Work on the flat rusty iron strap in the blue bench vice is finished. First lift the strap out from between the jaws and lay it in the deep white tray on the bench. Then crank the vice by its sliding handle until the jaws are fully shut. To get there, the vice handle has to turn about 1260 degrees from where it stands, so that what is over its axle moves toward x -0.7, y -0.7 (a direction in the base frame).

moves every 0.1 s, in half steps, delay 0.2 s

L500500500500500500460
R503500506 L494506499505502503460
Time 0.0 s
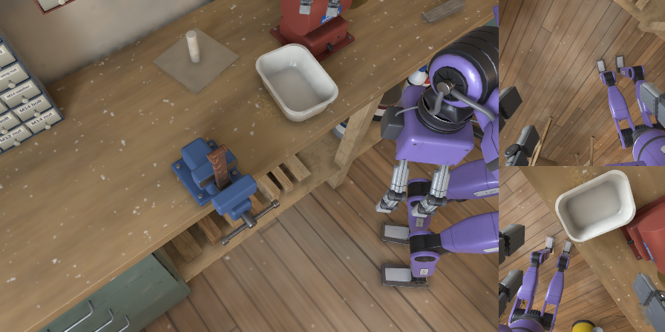C563 R537641428500600500514500599128e606596474 L561643322500600500514500599128e615596258

R508500513 L485516496514506510460
R516500528 L472530490523514519500
R525500543 L462540488531518528460
R533500556 L454546489534520533460
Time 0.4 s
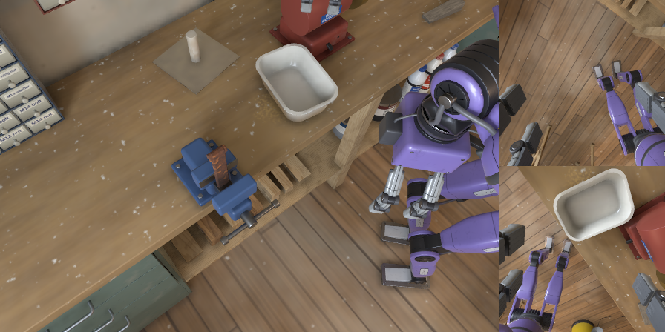C563 R539641431500600500514500599128e608596477 L558647321493599510520492598105e616602252

R539500567 L450548492534522537467
R544500576e558514546 L449550496532522539500
R548500584e562516545 L447550498531522540500
R550498585e561522543 L445548500529522540500
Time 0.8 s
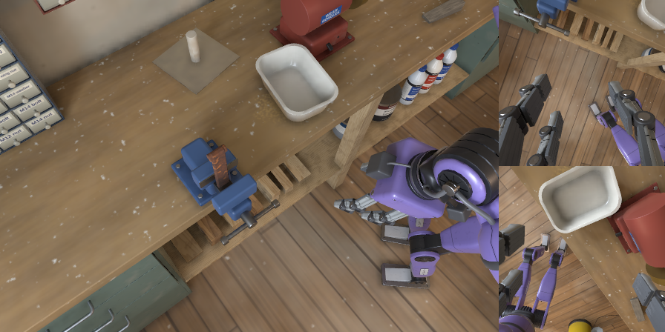C563 R548641445499600500514501599128e619600486 L547657319471588537540476588054e621627238

R550500585e561526541 L442548503529522542500
R547500582 L436550508529520542500
R545500578 L431550513529518542500
R539502569 L426548518527516544500
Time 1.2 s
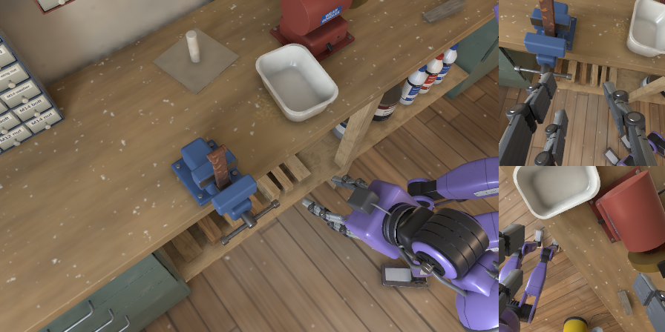C563 R560641466499600499514501599128e633605496 L532669321454562563564474572054e626649233

R534500560 L422548520525512545500
R525500545 L419550523525508545500
R515500530 L416552529525506545500
R506500515 L413554536523504543500
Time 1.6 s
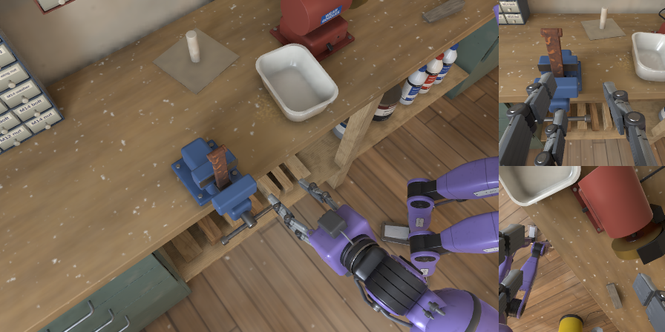C563 R566641477499600499514501599128e642610500 L518678325446535576576483562054e622674236

R503500506 L411552542521500541500
L426544542517498534500
L444534533512496522500
L467518519506496513500
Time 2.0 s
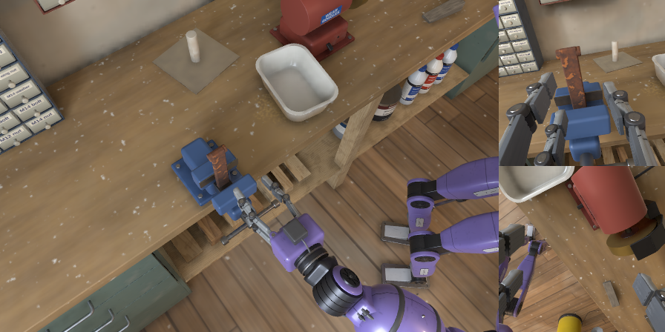C563 R567641479500600500514500599128e643611501 L500689334442505581581497559054e613708258

L487508506
hold
hold
L498500502e499496494
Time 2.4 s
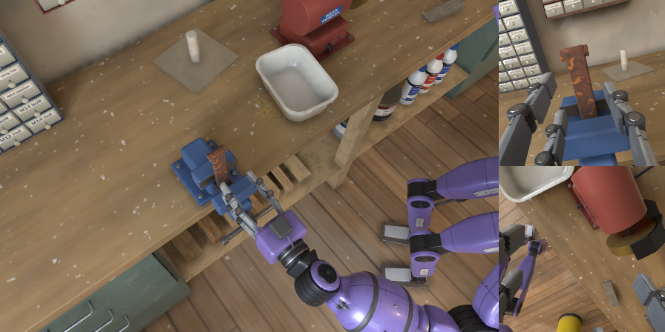C563 R568641479500600500514500599128e643611501 L495692336440500580580500560054e611713265

L488504516e488496502
L477506532
L466508544
L461512549500498500500
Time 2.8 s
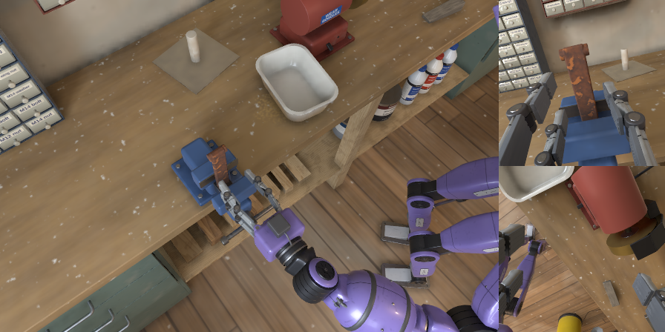C563 R568641479500600500514500599128e643611500 L493692340440500580580500560054e608713266

L468510541
L478506530500498500460
L488502514500498500460
L495500505500500500460
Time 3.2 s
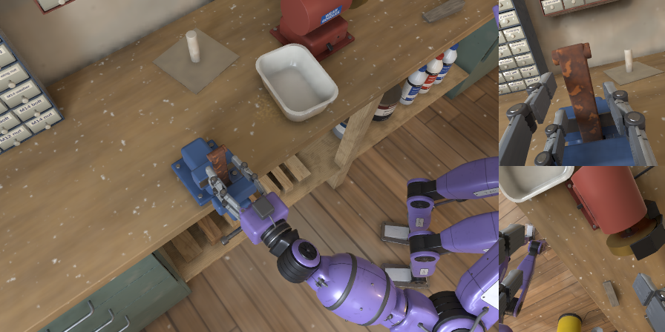C563 R567641479500600500514500599128e643611500 L486694349439499580580500561054e601714273

hold
hold
L500500498500500500460
L502500498500500500490
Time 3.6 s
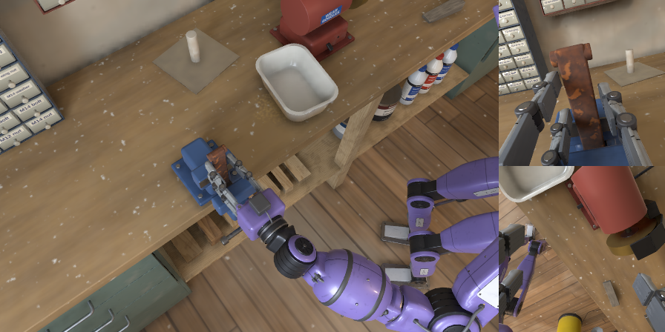C563 R567641479500600500514500599128e643611500 L485694349439499580580500561031e600714273

L502500500500500500490
L500500500498500500490
hold
hold
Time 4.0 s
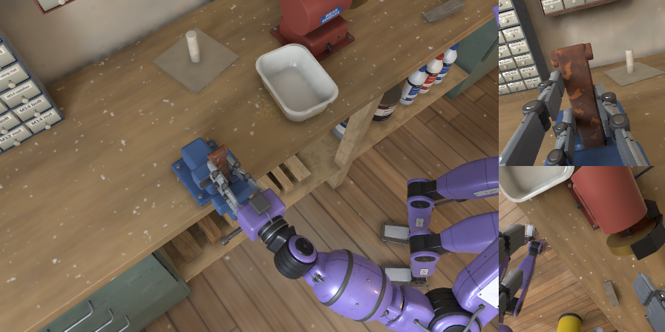C563 R568641479500600500514500599128e643611500 L485694349439500580580500561031e600714273

L502478498
L502452498
L502426500500500500500e480452465
L507420507495502497500e475436457
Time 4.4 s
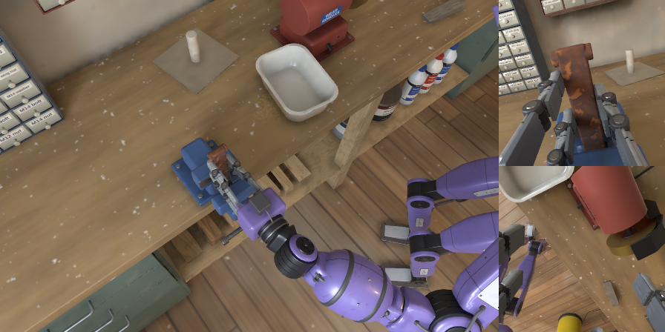C563 R567641479500600500514500599128e643611500 L485689349439500579579501561031e599711271

L517432534482508489500e459408456
L528458564467514481500e444388464
L535480582460514480500e439390483
L541496591460510480500
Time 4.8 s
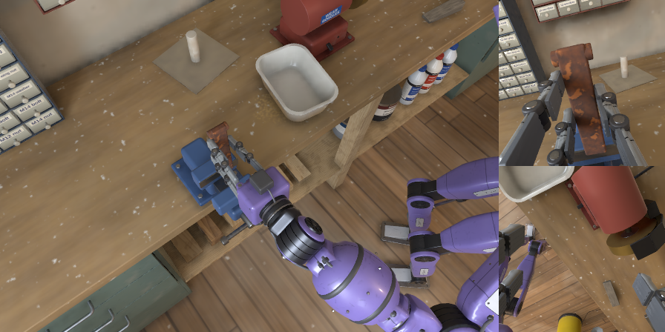C563 R568641479500600500514500599128e643611501 L489676357444516582583502556031e590691262

L543508594462508480500
L543514596462506480500
L546520598463504482500
L546522598463504482500
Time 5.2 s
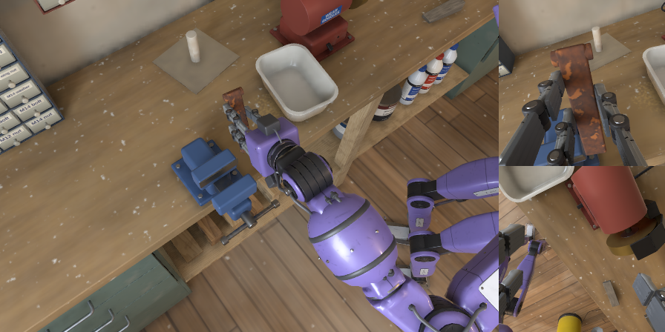C563 R567641479500600500514500599128e643611500 L499678380455551573587505549031e576675268

L548526598465504481500
L547530596467502481500
L549534596467502481500
L549536594465502481500
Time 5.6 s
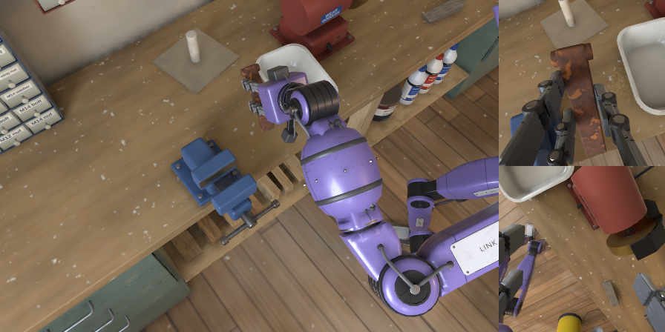C563 R567641479500600500514500599128e643611500 L508684398464573559588505547031e562668289

L547538592464500479500
L546540590464498479500
L546544586464498477500
L545546582464498477500
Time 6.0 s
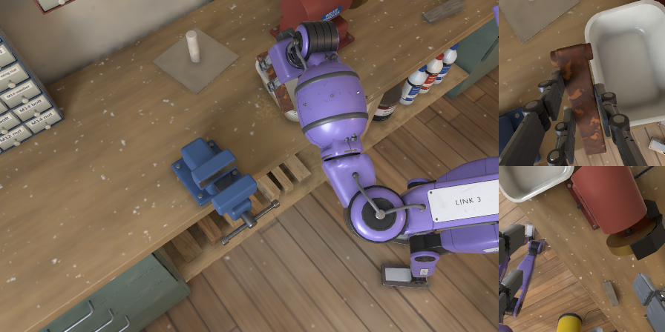C563 R567641479500600500514500599128e643611500 L518693419478591536589504545031e554662319

L543548578464498477500
L542548572466498479500
L531542554475498486500
L519534531487498492500
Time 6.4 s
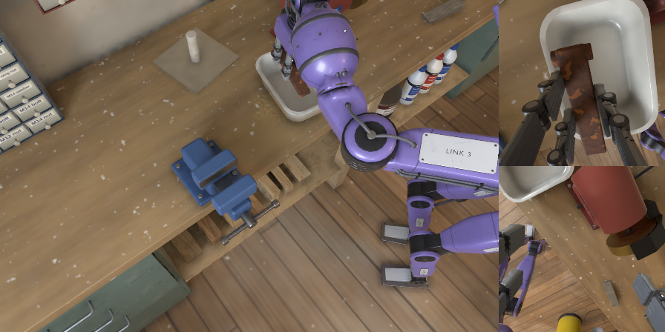C563 R567641479500600500514500599128e643611500 L528704436495600509589500546031e558657352

L508518511
hold
L498498498
hold
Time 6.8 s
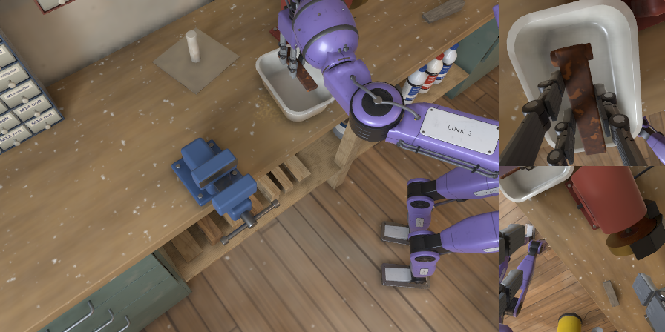C563 R567641479500600500514500599128e643611501 L531708440499600503588500547031e561657361

L500502500
L500520500
L500542500e502516502
L500570500e504530501
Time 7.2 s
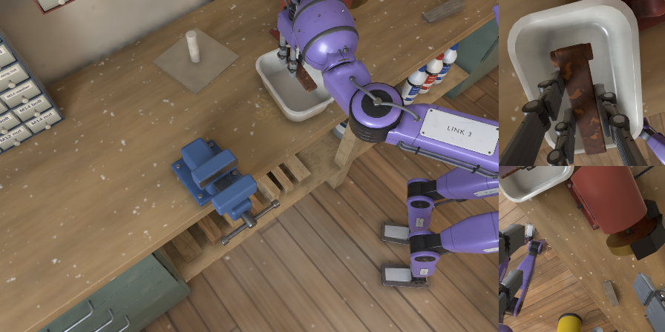C563 R568641479500600500514500599128e643611501 L531710441499600503588500547031e561658360

L498586500e507542503
L500582500e509542503
L500560502e509530503
L502538500e505518503
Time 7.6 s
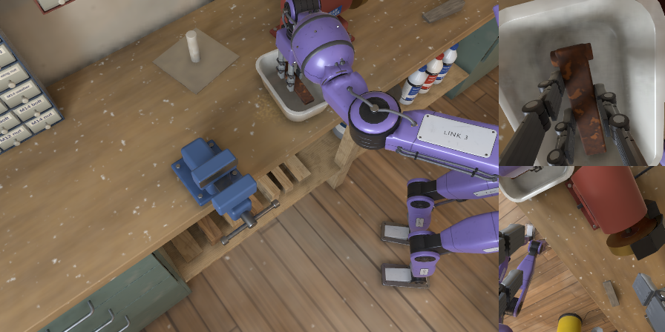C563 R567641479500600500514500599128e643611501 L530729441499600502588500547031e563666361

L502526500500500500517
L500512500
L500508500
hold
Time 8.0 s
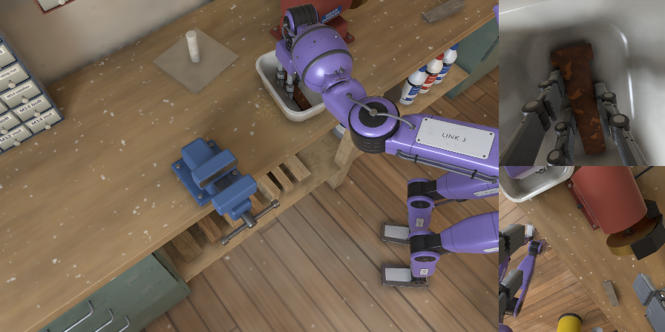C563 R568641479500600500514500599128e643611500 L531733441498600503588500547031e564669361

hold
hold
hold
hold
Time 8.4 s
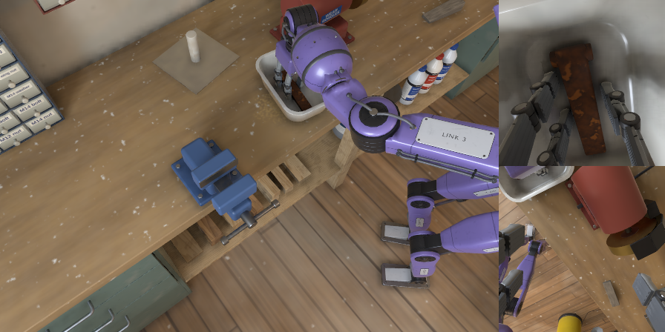C563 R568641479500600500514500599128e643611500 L531734441499600503588500547048e564669361

hold
L500480500
L500452498
L500416498
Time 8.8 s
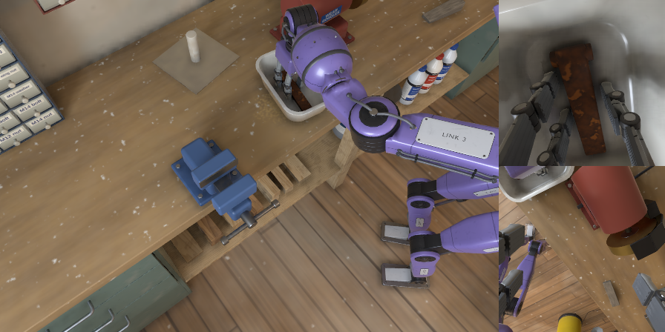C563 R568641479500600500514500599128e643611501 L531732441499600502588500547048e564669361

L501400492500496502540
L502412461505482509540
L503440427510468515540e460492389
L498462397513466518540
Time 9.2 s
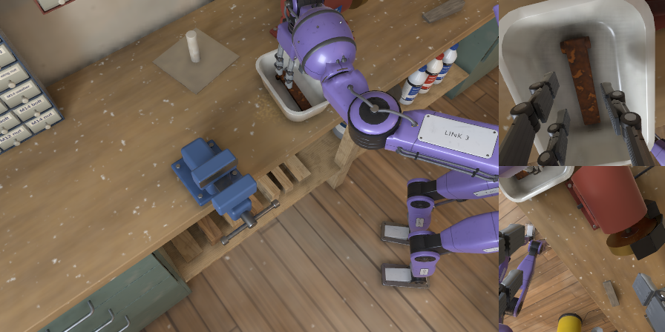C563 R568641479500600500514501599128e643611500 L531712435493600505584503555049e559661354

L495474387516472522540
L492482386516478524540
L490488384516482524540
L484492383516486524536
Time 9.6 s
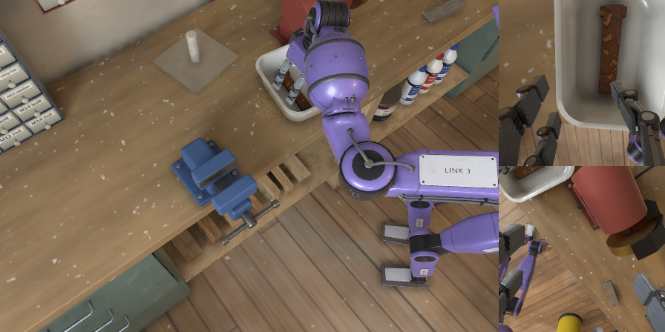C563 R568641479500600500514500599128e643611501 L530706414476596513571508570092e554663324

L479496382516488524500
L478500384518490524500e542506356
L476502386518492524500
L472504387518494525500
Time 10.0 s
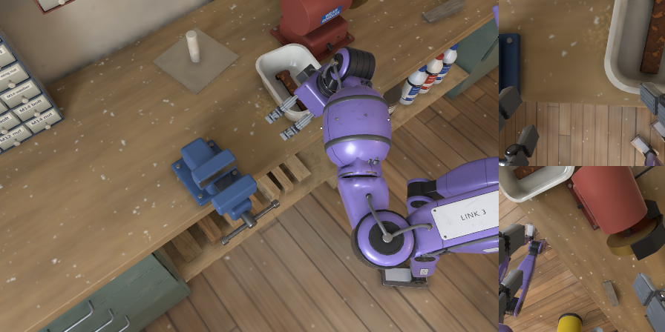C563 R567641479500600500514500599128e642611500 L526705389456587523562511577128e560666292

L470506387520496525500
L466508388520496525500
L464508388520496527500e603478385
L461512393522498527500
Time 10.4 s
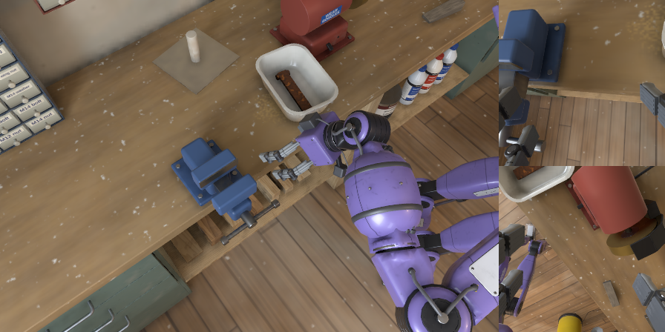C563 R567641479500600500514500599128e643611501 L518706361438571534557510582128e578666262

L459512393524500527500
L455516396525500529500
L452516398527502530500
L450518403529504530500
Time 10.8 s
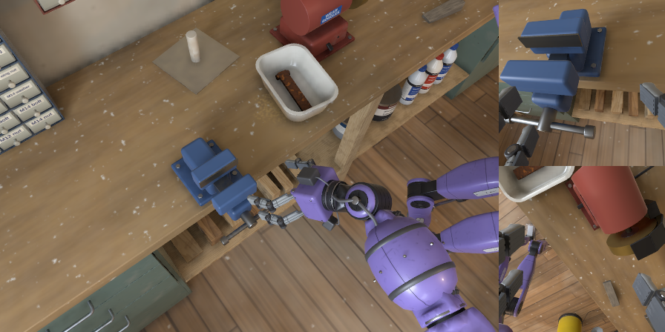C563 R568641479500600500514500599128e643611501 L510708340427552544555508583128e600661244

L449520405529504532500
L445524405529502530500
L443526410526502526500
L451522433520502521500
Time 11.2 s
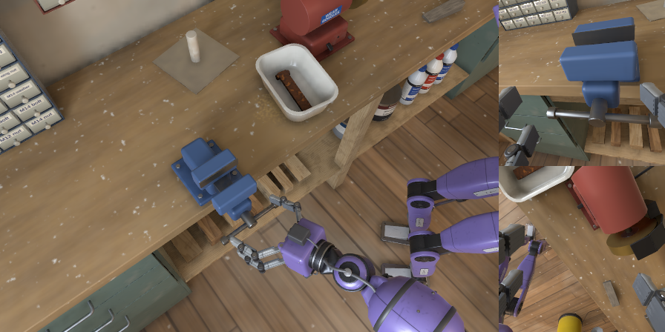C563 R568641479500600500514500599128e643611501 L499712319420524555558502582128e616677239

L462518461512500514500
L477508485507498507500
hold
L498500500
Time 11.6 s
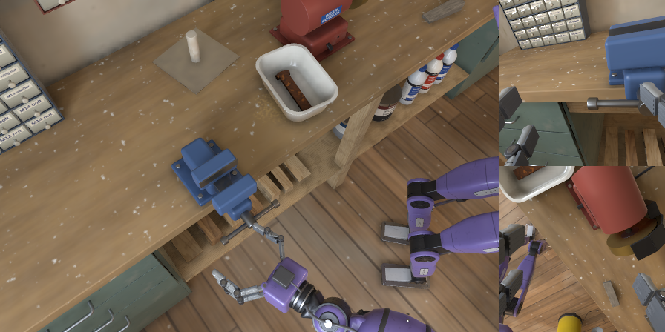C563 R567641479500600500514500599128e643611500 L491716309420510559559501581128e617690244

hold
L499500504
L501502522
L506504540
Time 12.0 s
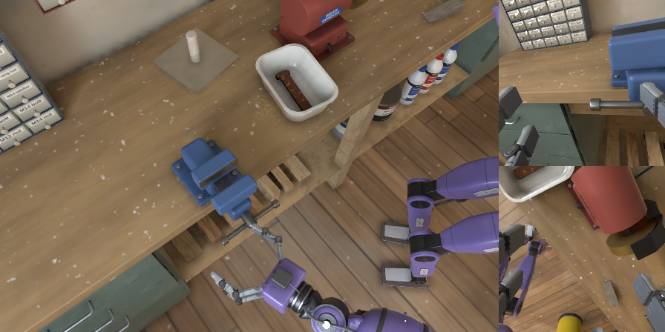C563 R567641479500600500514500599128e643611500 L490716310419509558558500581128e617691245

L513508557
L518516566
L525542557
L524568537
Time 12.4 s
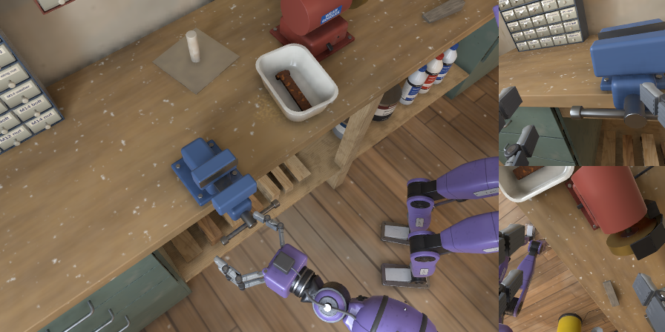C563 R568641479500600500514500599128e643611500 L493718321419509558558500581128e617697248

L501586508
L473594484
L445570460
L427536445
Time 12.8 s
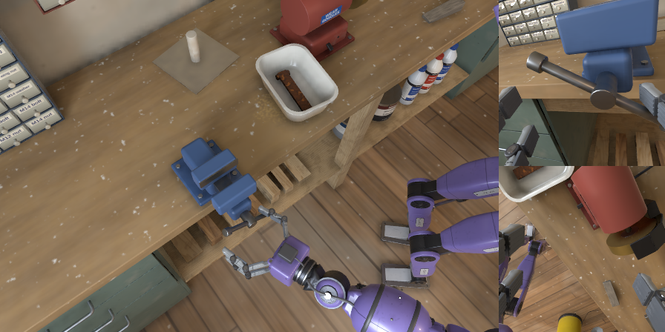C563 R568641479500600500514500599128e643611501 L493733324419509558558499581128e618708256

L428490438
L443454436
L482432436
L520426448
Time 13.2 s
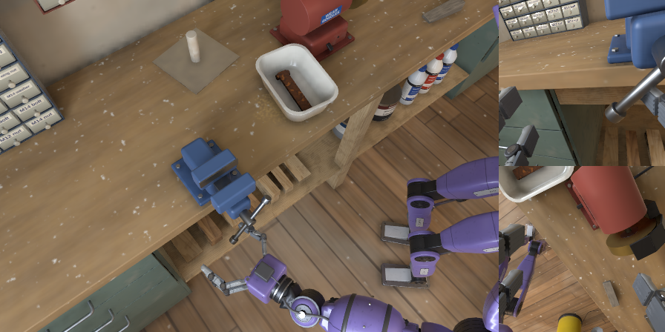C563 R567641479500600500514500599128e643611501 L479732312419509558558500581128e607703257

L543422491
L551428541502500500500
L548464573
L540498585
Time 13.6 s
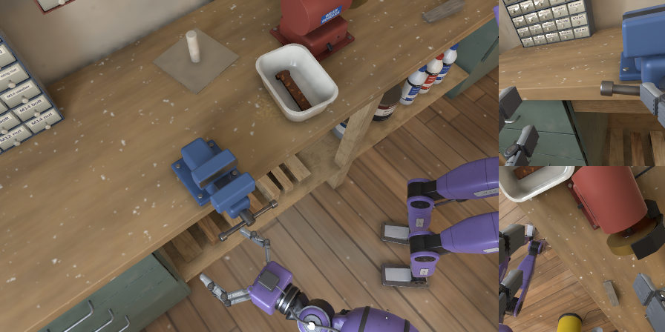C563 R568641479500600500514500599128e643611500 L487719312419510557558500582128e614693247

L535538567
L527568540
L501584508
L473588482
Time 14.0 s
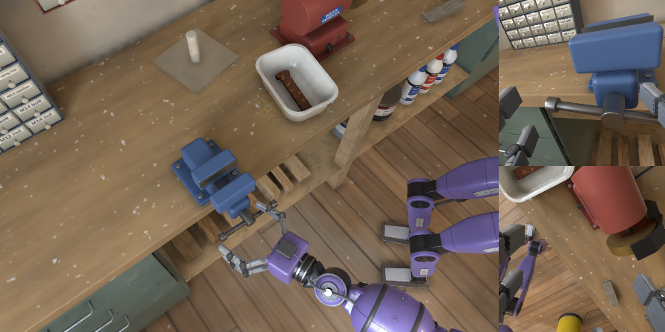C563 R568641479500600500514500599128e642611500 L495725326419509557558500582128e618704252

L443572460e465520534
L425538447e445496525
L428490440
L443452436
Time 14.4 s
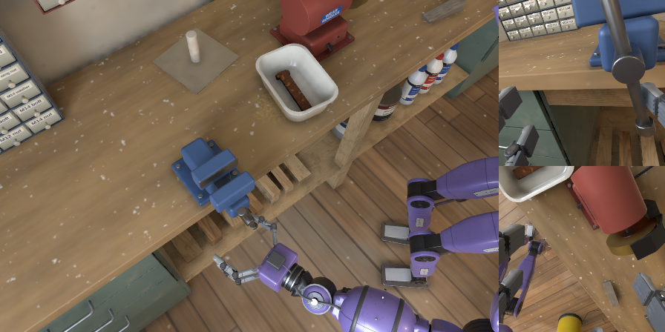C563 R568641479500600500514500599128e643611501 L485738321419509559559499581128e611708259

L480432436
L520426446
L545426493
L551430543
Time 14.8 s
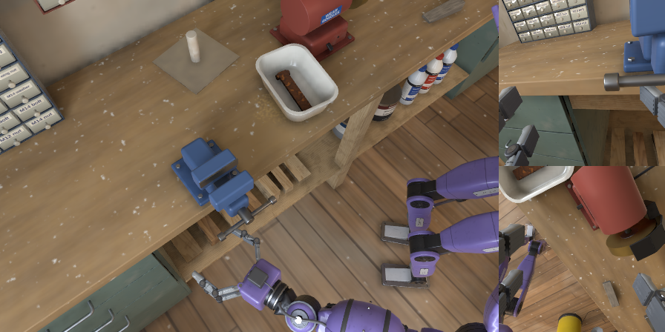C563 R567641479500600500514500599128e642611500 L480727309419510557557500582128e609698252

L546464576
L540498585
L535540567
L529566540
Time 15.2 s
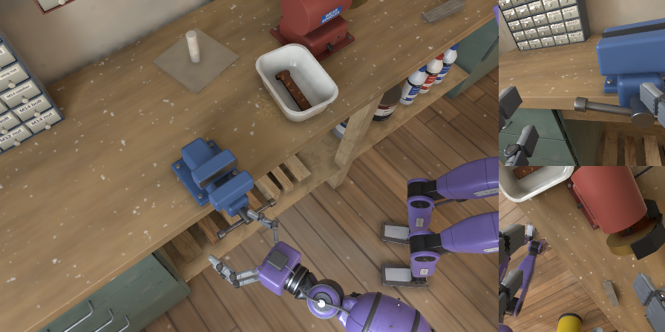C563 R567641479500600500514500599128e642611500 L491718323419510557557500582128e615697249

L503584508
L473588482
L443572460
L425536447
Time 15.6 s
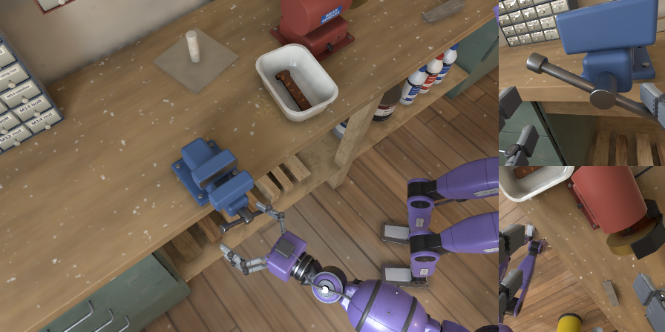C563 R568641479500600500514500599128e643611501 L491733326419509558558499582128e616709257

L428490438
L441454436
L480432436
L520426444
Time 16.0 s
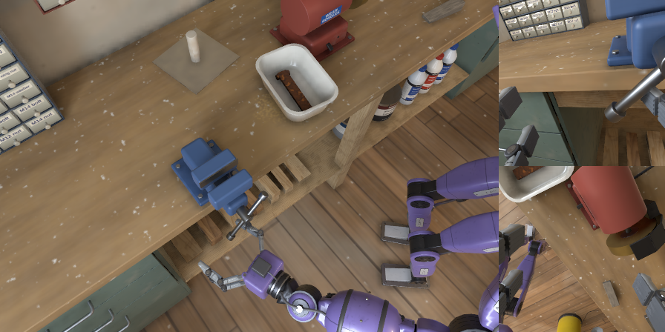C563 R567641479500600500514500599128e643611501 L478734317419509558558500581128e606704259

L545424491
L551428543
L548464575
L540498585
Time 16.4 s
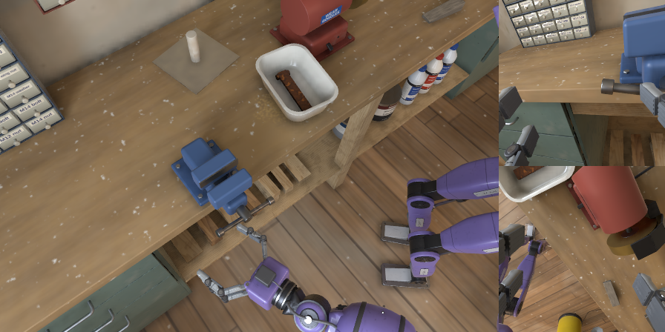C563 R568641479500600500514500599128e642611500 L485719314419510557558500582128e612695249

L535540567
L527568540
L504584510
L473588484
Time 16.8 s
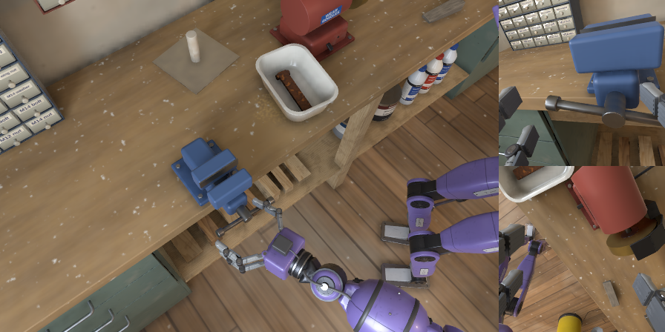C563 R568641479500600500514500599128e642611500 L493725329419509557558500582128e616705254

L443572460
L425536445e447494526
L428488438
L443454436
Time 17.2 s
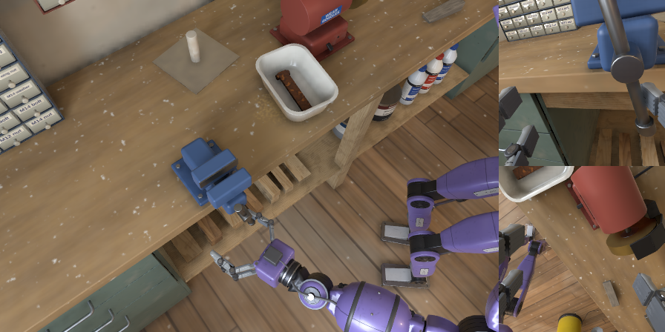C563 R568641479500600500514500599128e643611501 L483738323419509559559499581128e610709261

L480434436
L520426446
L545424491
L548426535
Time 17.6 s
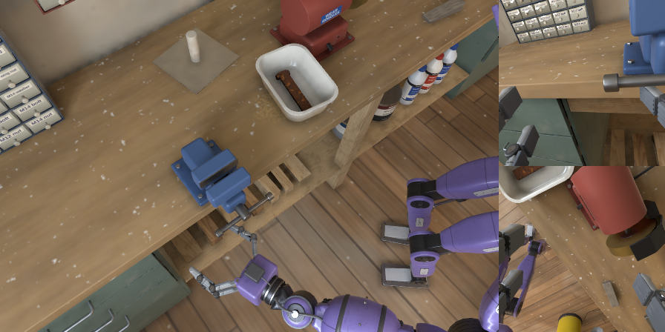C563 R567641479500600500514500599128e643611500 L480724311418510557557501582128e608699254

L530460536
hold
L498500498
hold
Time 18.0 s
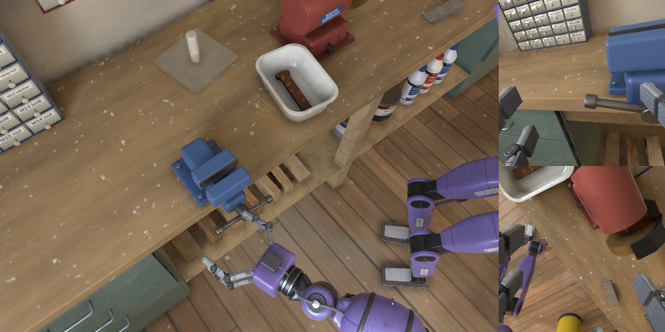C563 R567641479500600500514500599128e643611500 L485717317419510557557500582128e612694249

hold
hold
L507498509
L517498520
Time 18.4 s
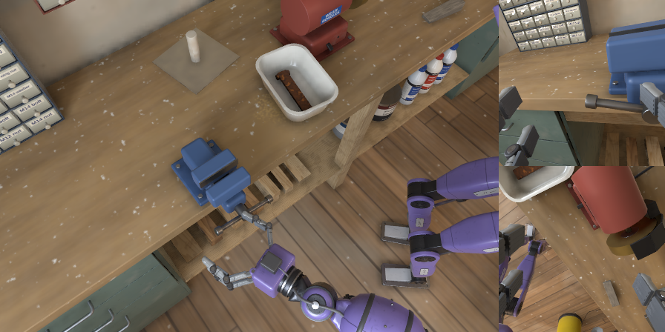C563 R568641479500600500514500599128e643611501 L485717317419510558558500582128e612694249

L523504541
L521512559
L523540557
L522568539
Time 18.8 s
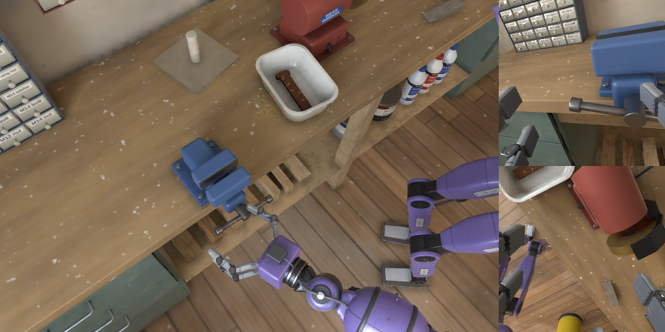C563 R568641479500600500514500599128e643611500 L490718325419510557558500582128e613698251

L501586508
L473588482
L445572460
L427538445
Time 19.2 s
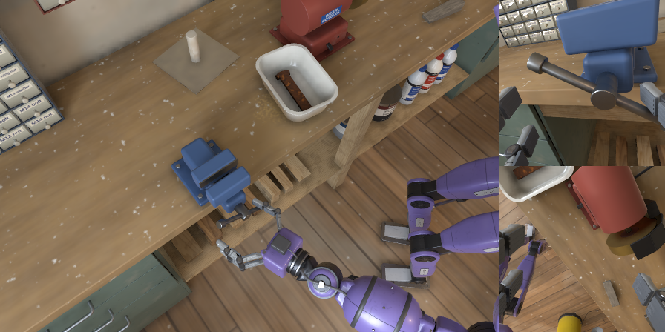C563 R568641479500600500514500599128e643611501 L488736328419509558558499581128e614710259

L428488438
L443452436
L482432436
L520426446
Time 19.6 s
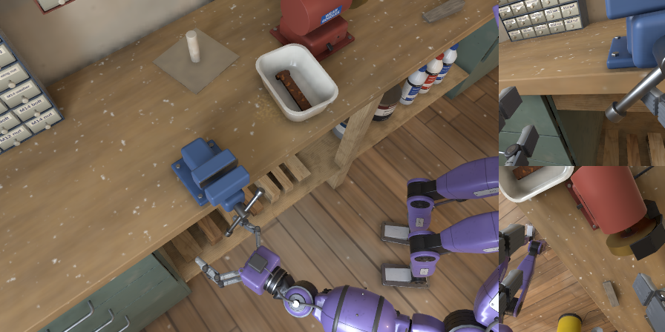C563 R567641479500600500514500599128e643611501 L476734319419509558558500581128e604705261

L545426493
L551428543
L546464576
L540498585
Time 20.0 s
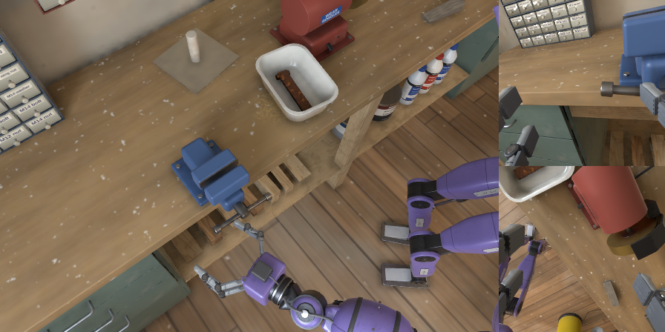C563 R568641479500600500514500599128e643611501 L484719317419510557558500582128e610695250

L535538567
L529568540
L503586508
L473590484
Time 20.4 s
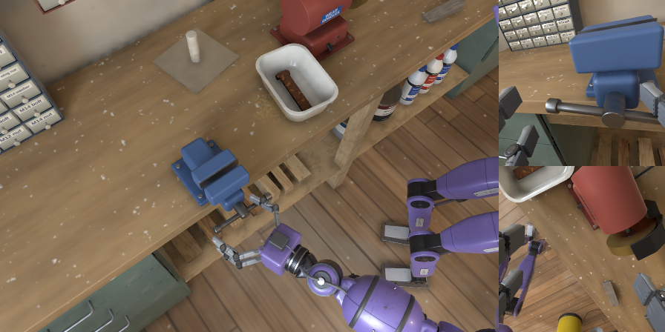C563 R568641479500600500514500599128e642611500 L491725331419509557558500582128e614705255

L443570460e467522537
L425534445e449496526
L428488438
L441452436
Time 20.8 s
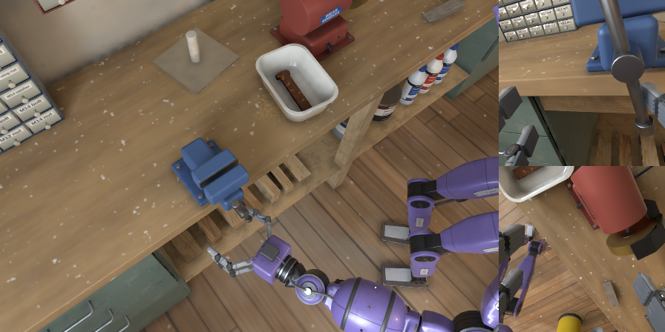C563 R568641479500600500514500599128e643611501 L481738326419509559559499581128e608710263

L480430436
L522426446
L545426491
L551428541
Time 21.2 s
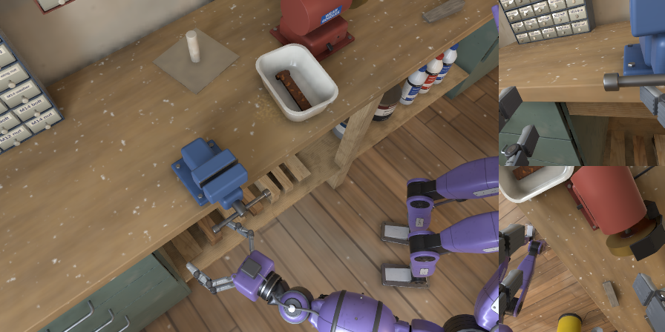C563 R567641479500600500514500599128e642611501 L477727314418510557557501582128e606700256

L546464576
L540498585
L535540567
L526566538
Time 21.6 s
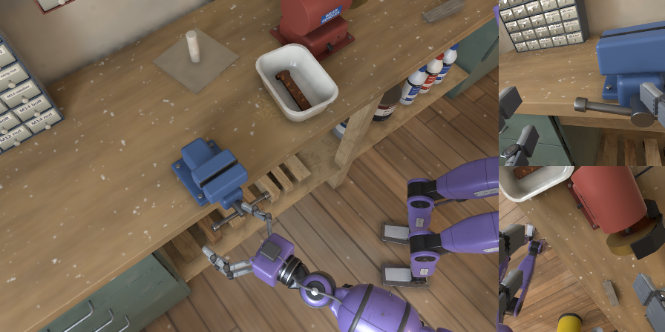C563 R567641479500600500514500599128e642611500 L487718328419510557557500582128e611699252

L501584508
L473588484
L443572460
L427538447
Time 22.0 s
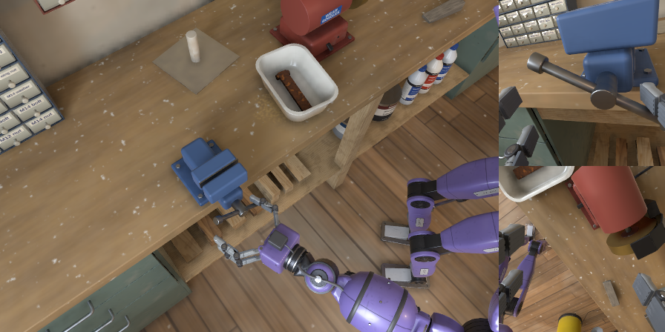C563 R568641479500600500514500599128e643611501 L488733331419509558558499582128e612711261

L429500446
L442474452
L460460464
L476456475
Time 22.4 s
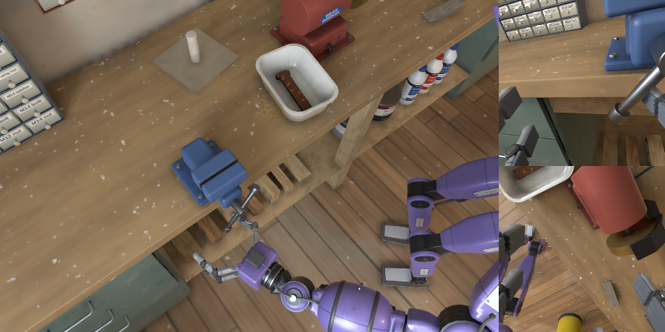C563 R568641479500600500514500599128e643611501 L475736323419509558559500581128e603707264

L488460486
L493466493
L497478496
L497480496
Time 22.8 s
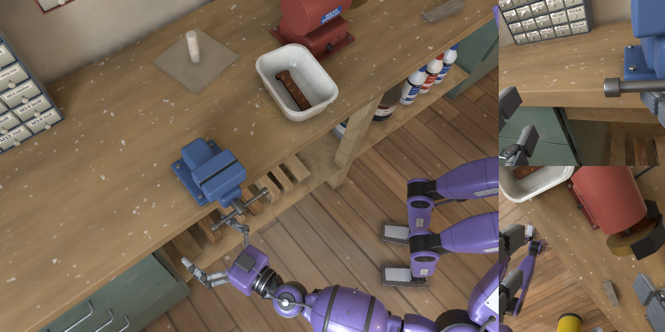C563 R567641479500600500514500599128e642611501 L472730320419510557558502582128e600702262

hold
hold
L500496498
L505508495
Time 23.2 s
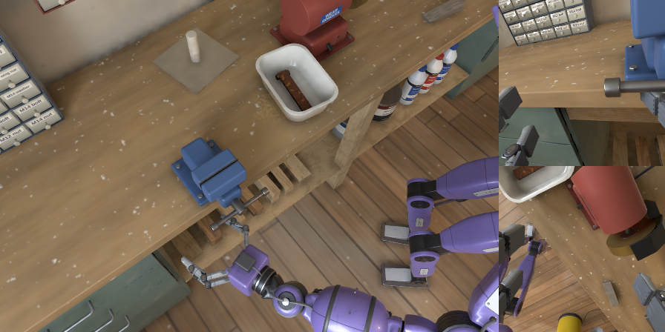C563 R567641479500600500514500599128e643611501 L472730320419510557558503582128e601702261

L527508480
L551504464
L562496456
L562496456
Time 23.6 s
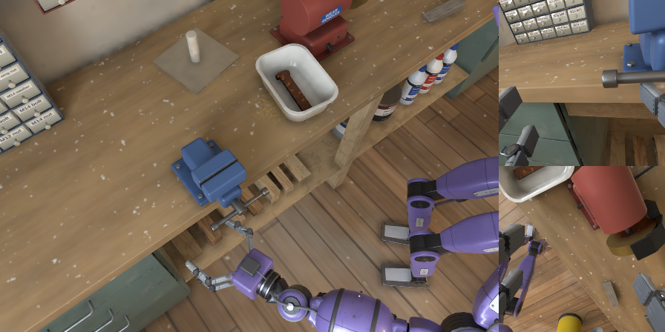C563 R567641479500600500514500599128e643611501 L477731316419510557558501582128e606703258

L549496466e551500474
L533498477
L515500490
hold
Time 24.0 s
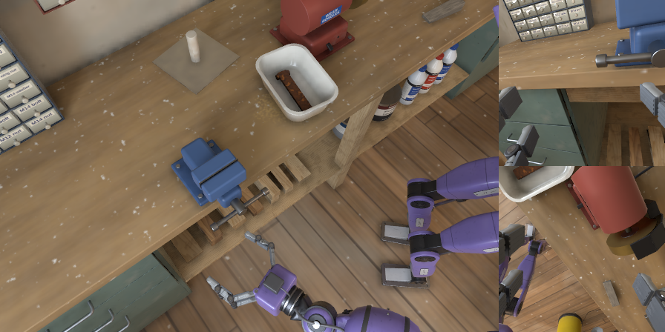C563 R568641479500600500514500599128e643611501 L489730308419510557558500582128e617702251

hold
L500500500
hold
hold
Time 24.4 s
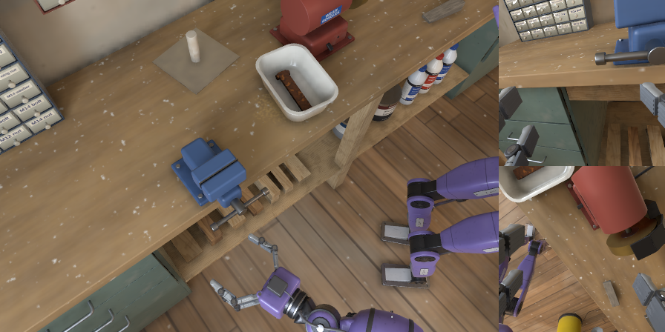C563 R567641479500600500514500599128e643611501 L489730308419510558558500582128e618702251

hold
hold
hold
hold
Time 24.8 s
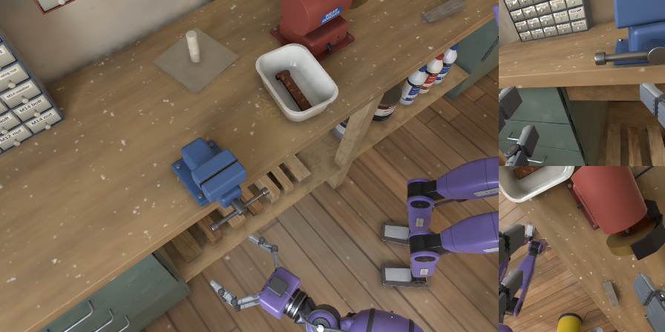C563 R567641479500600500514500599128e643611501 L489730308419510558558500582128e618702251

done
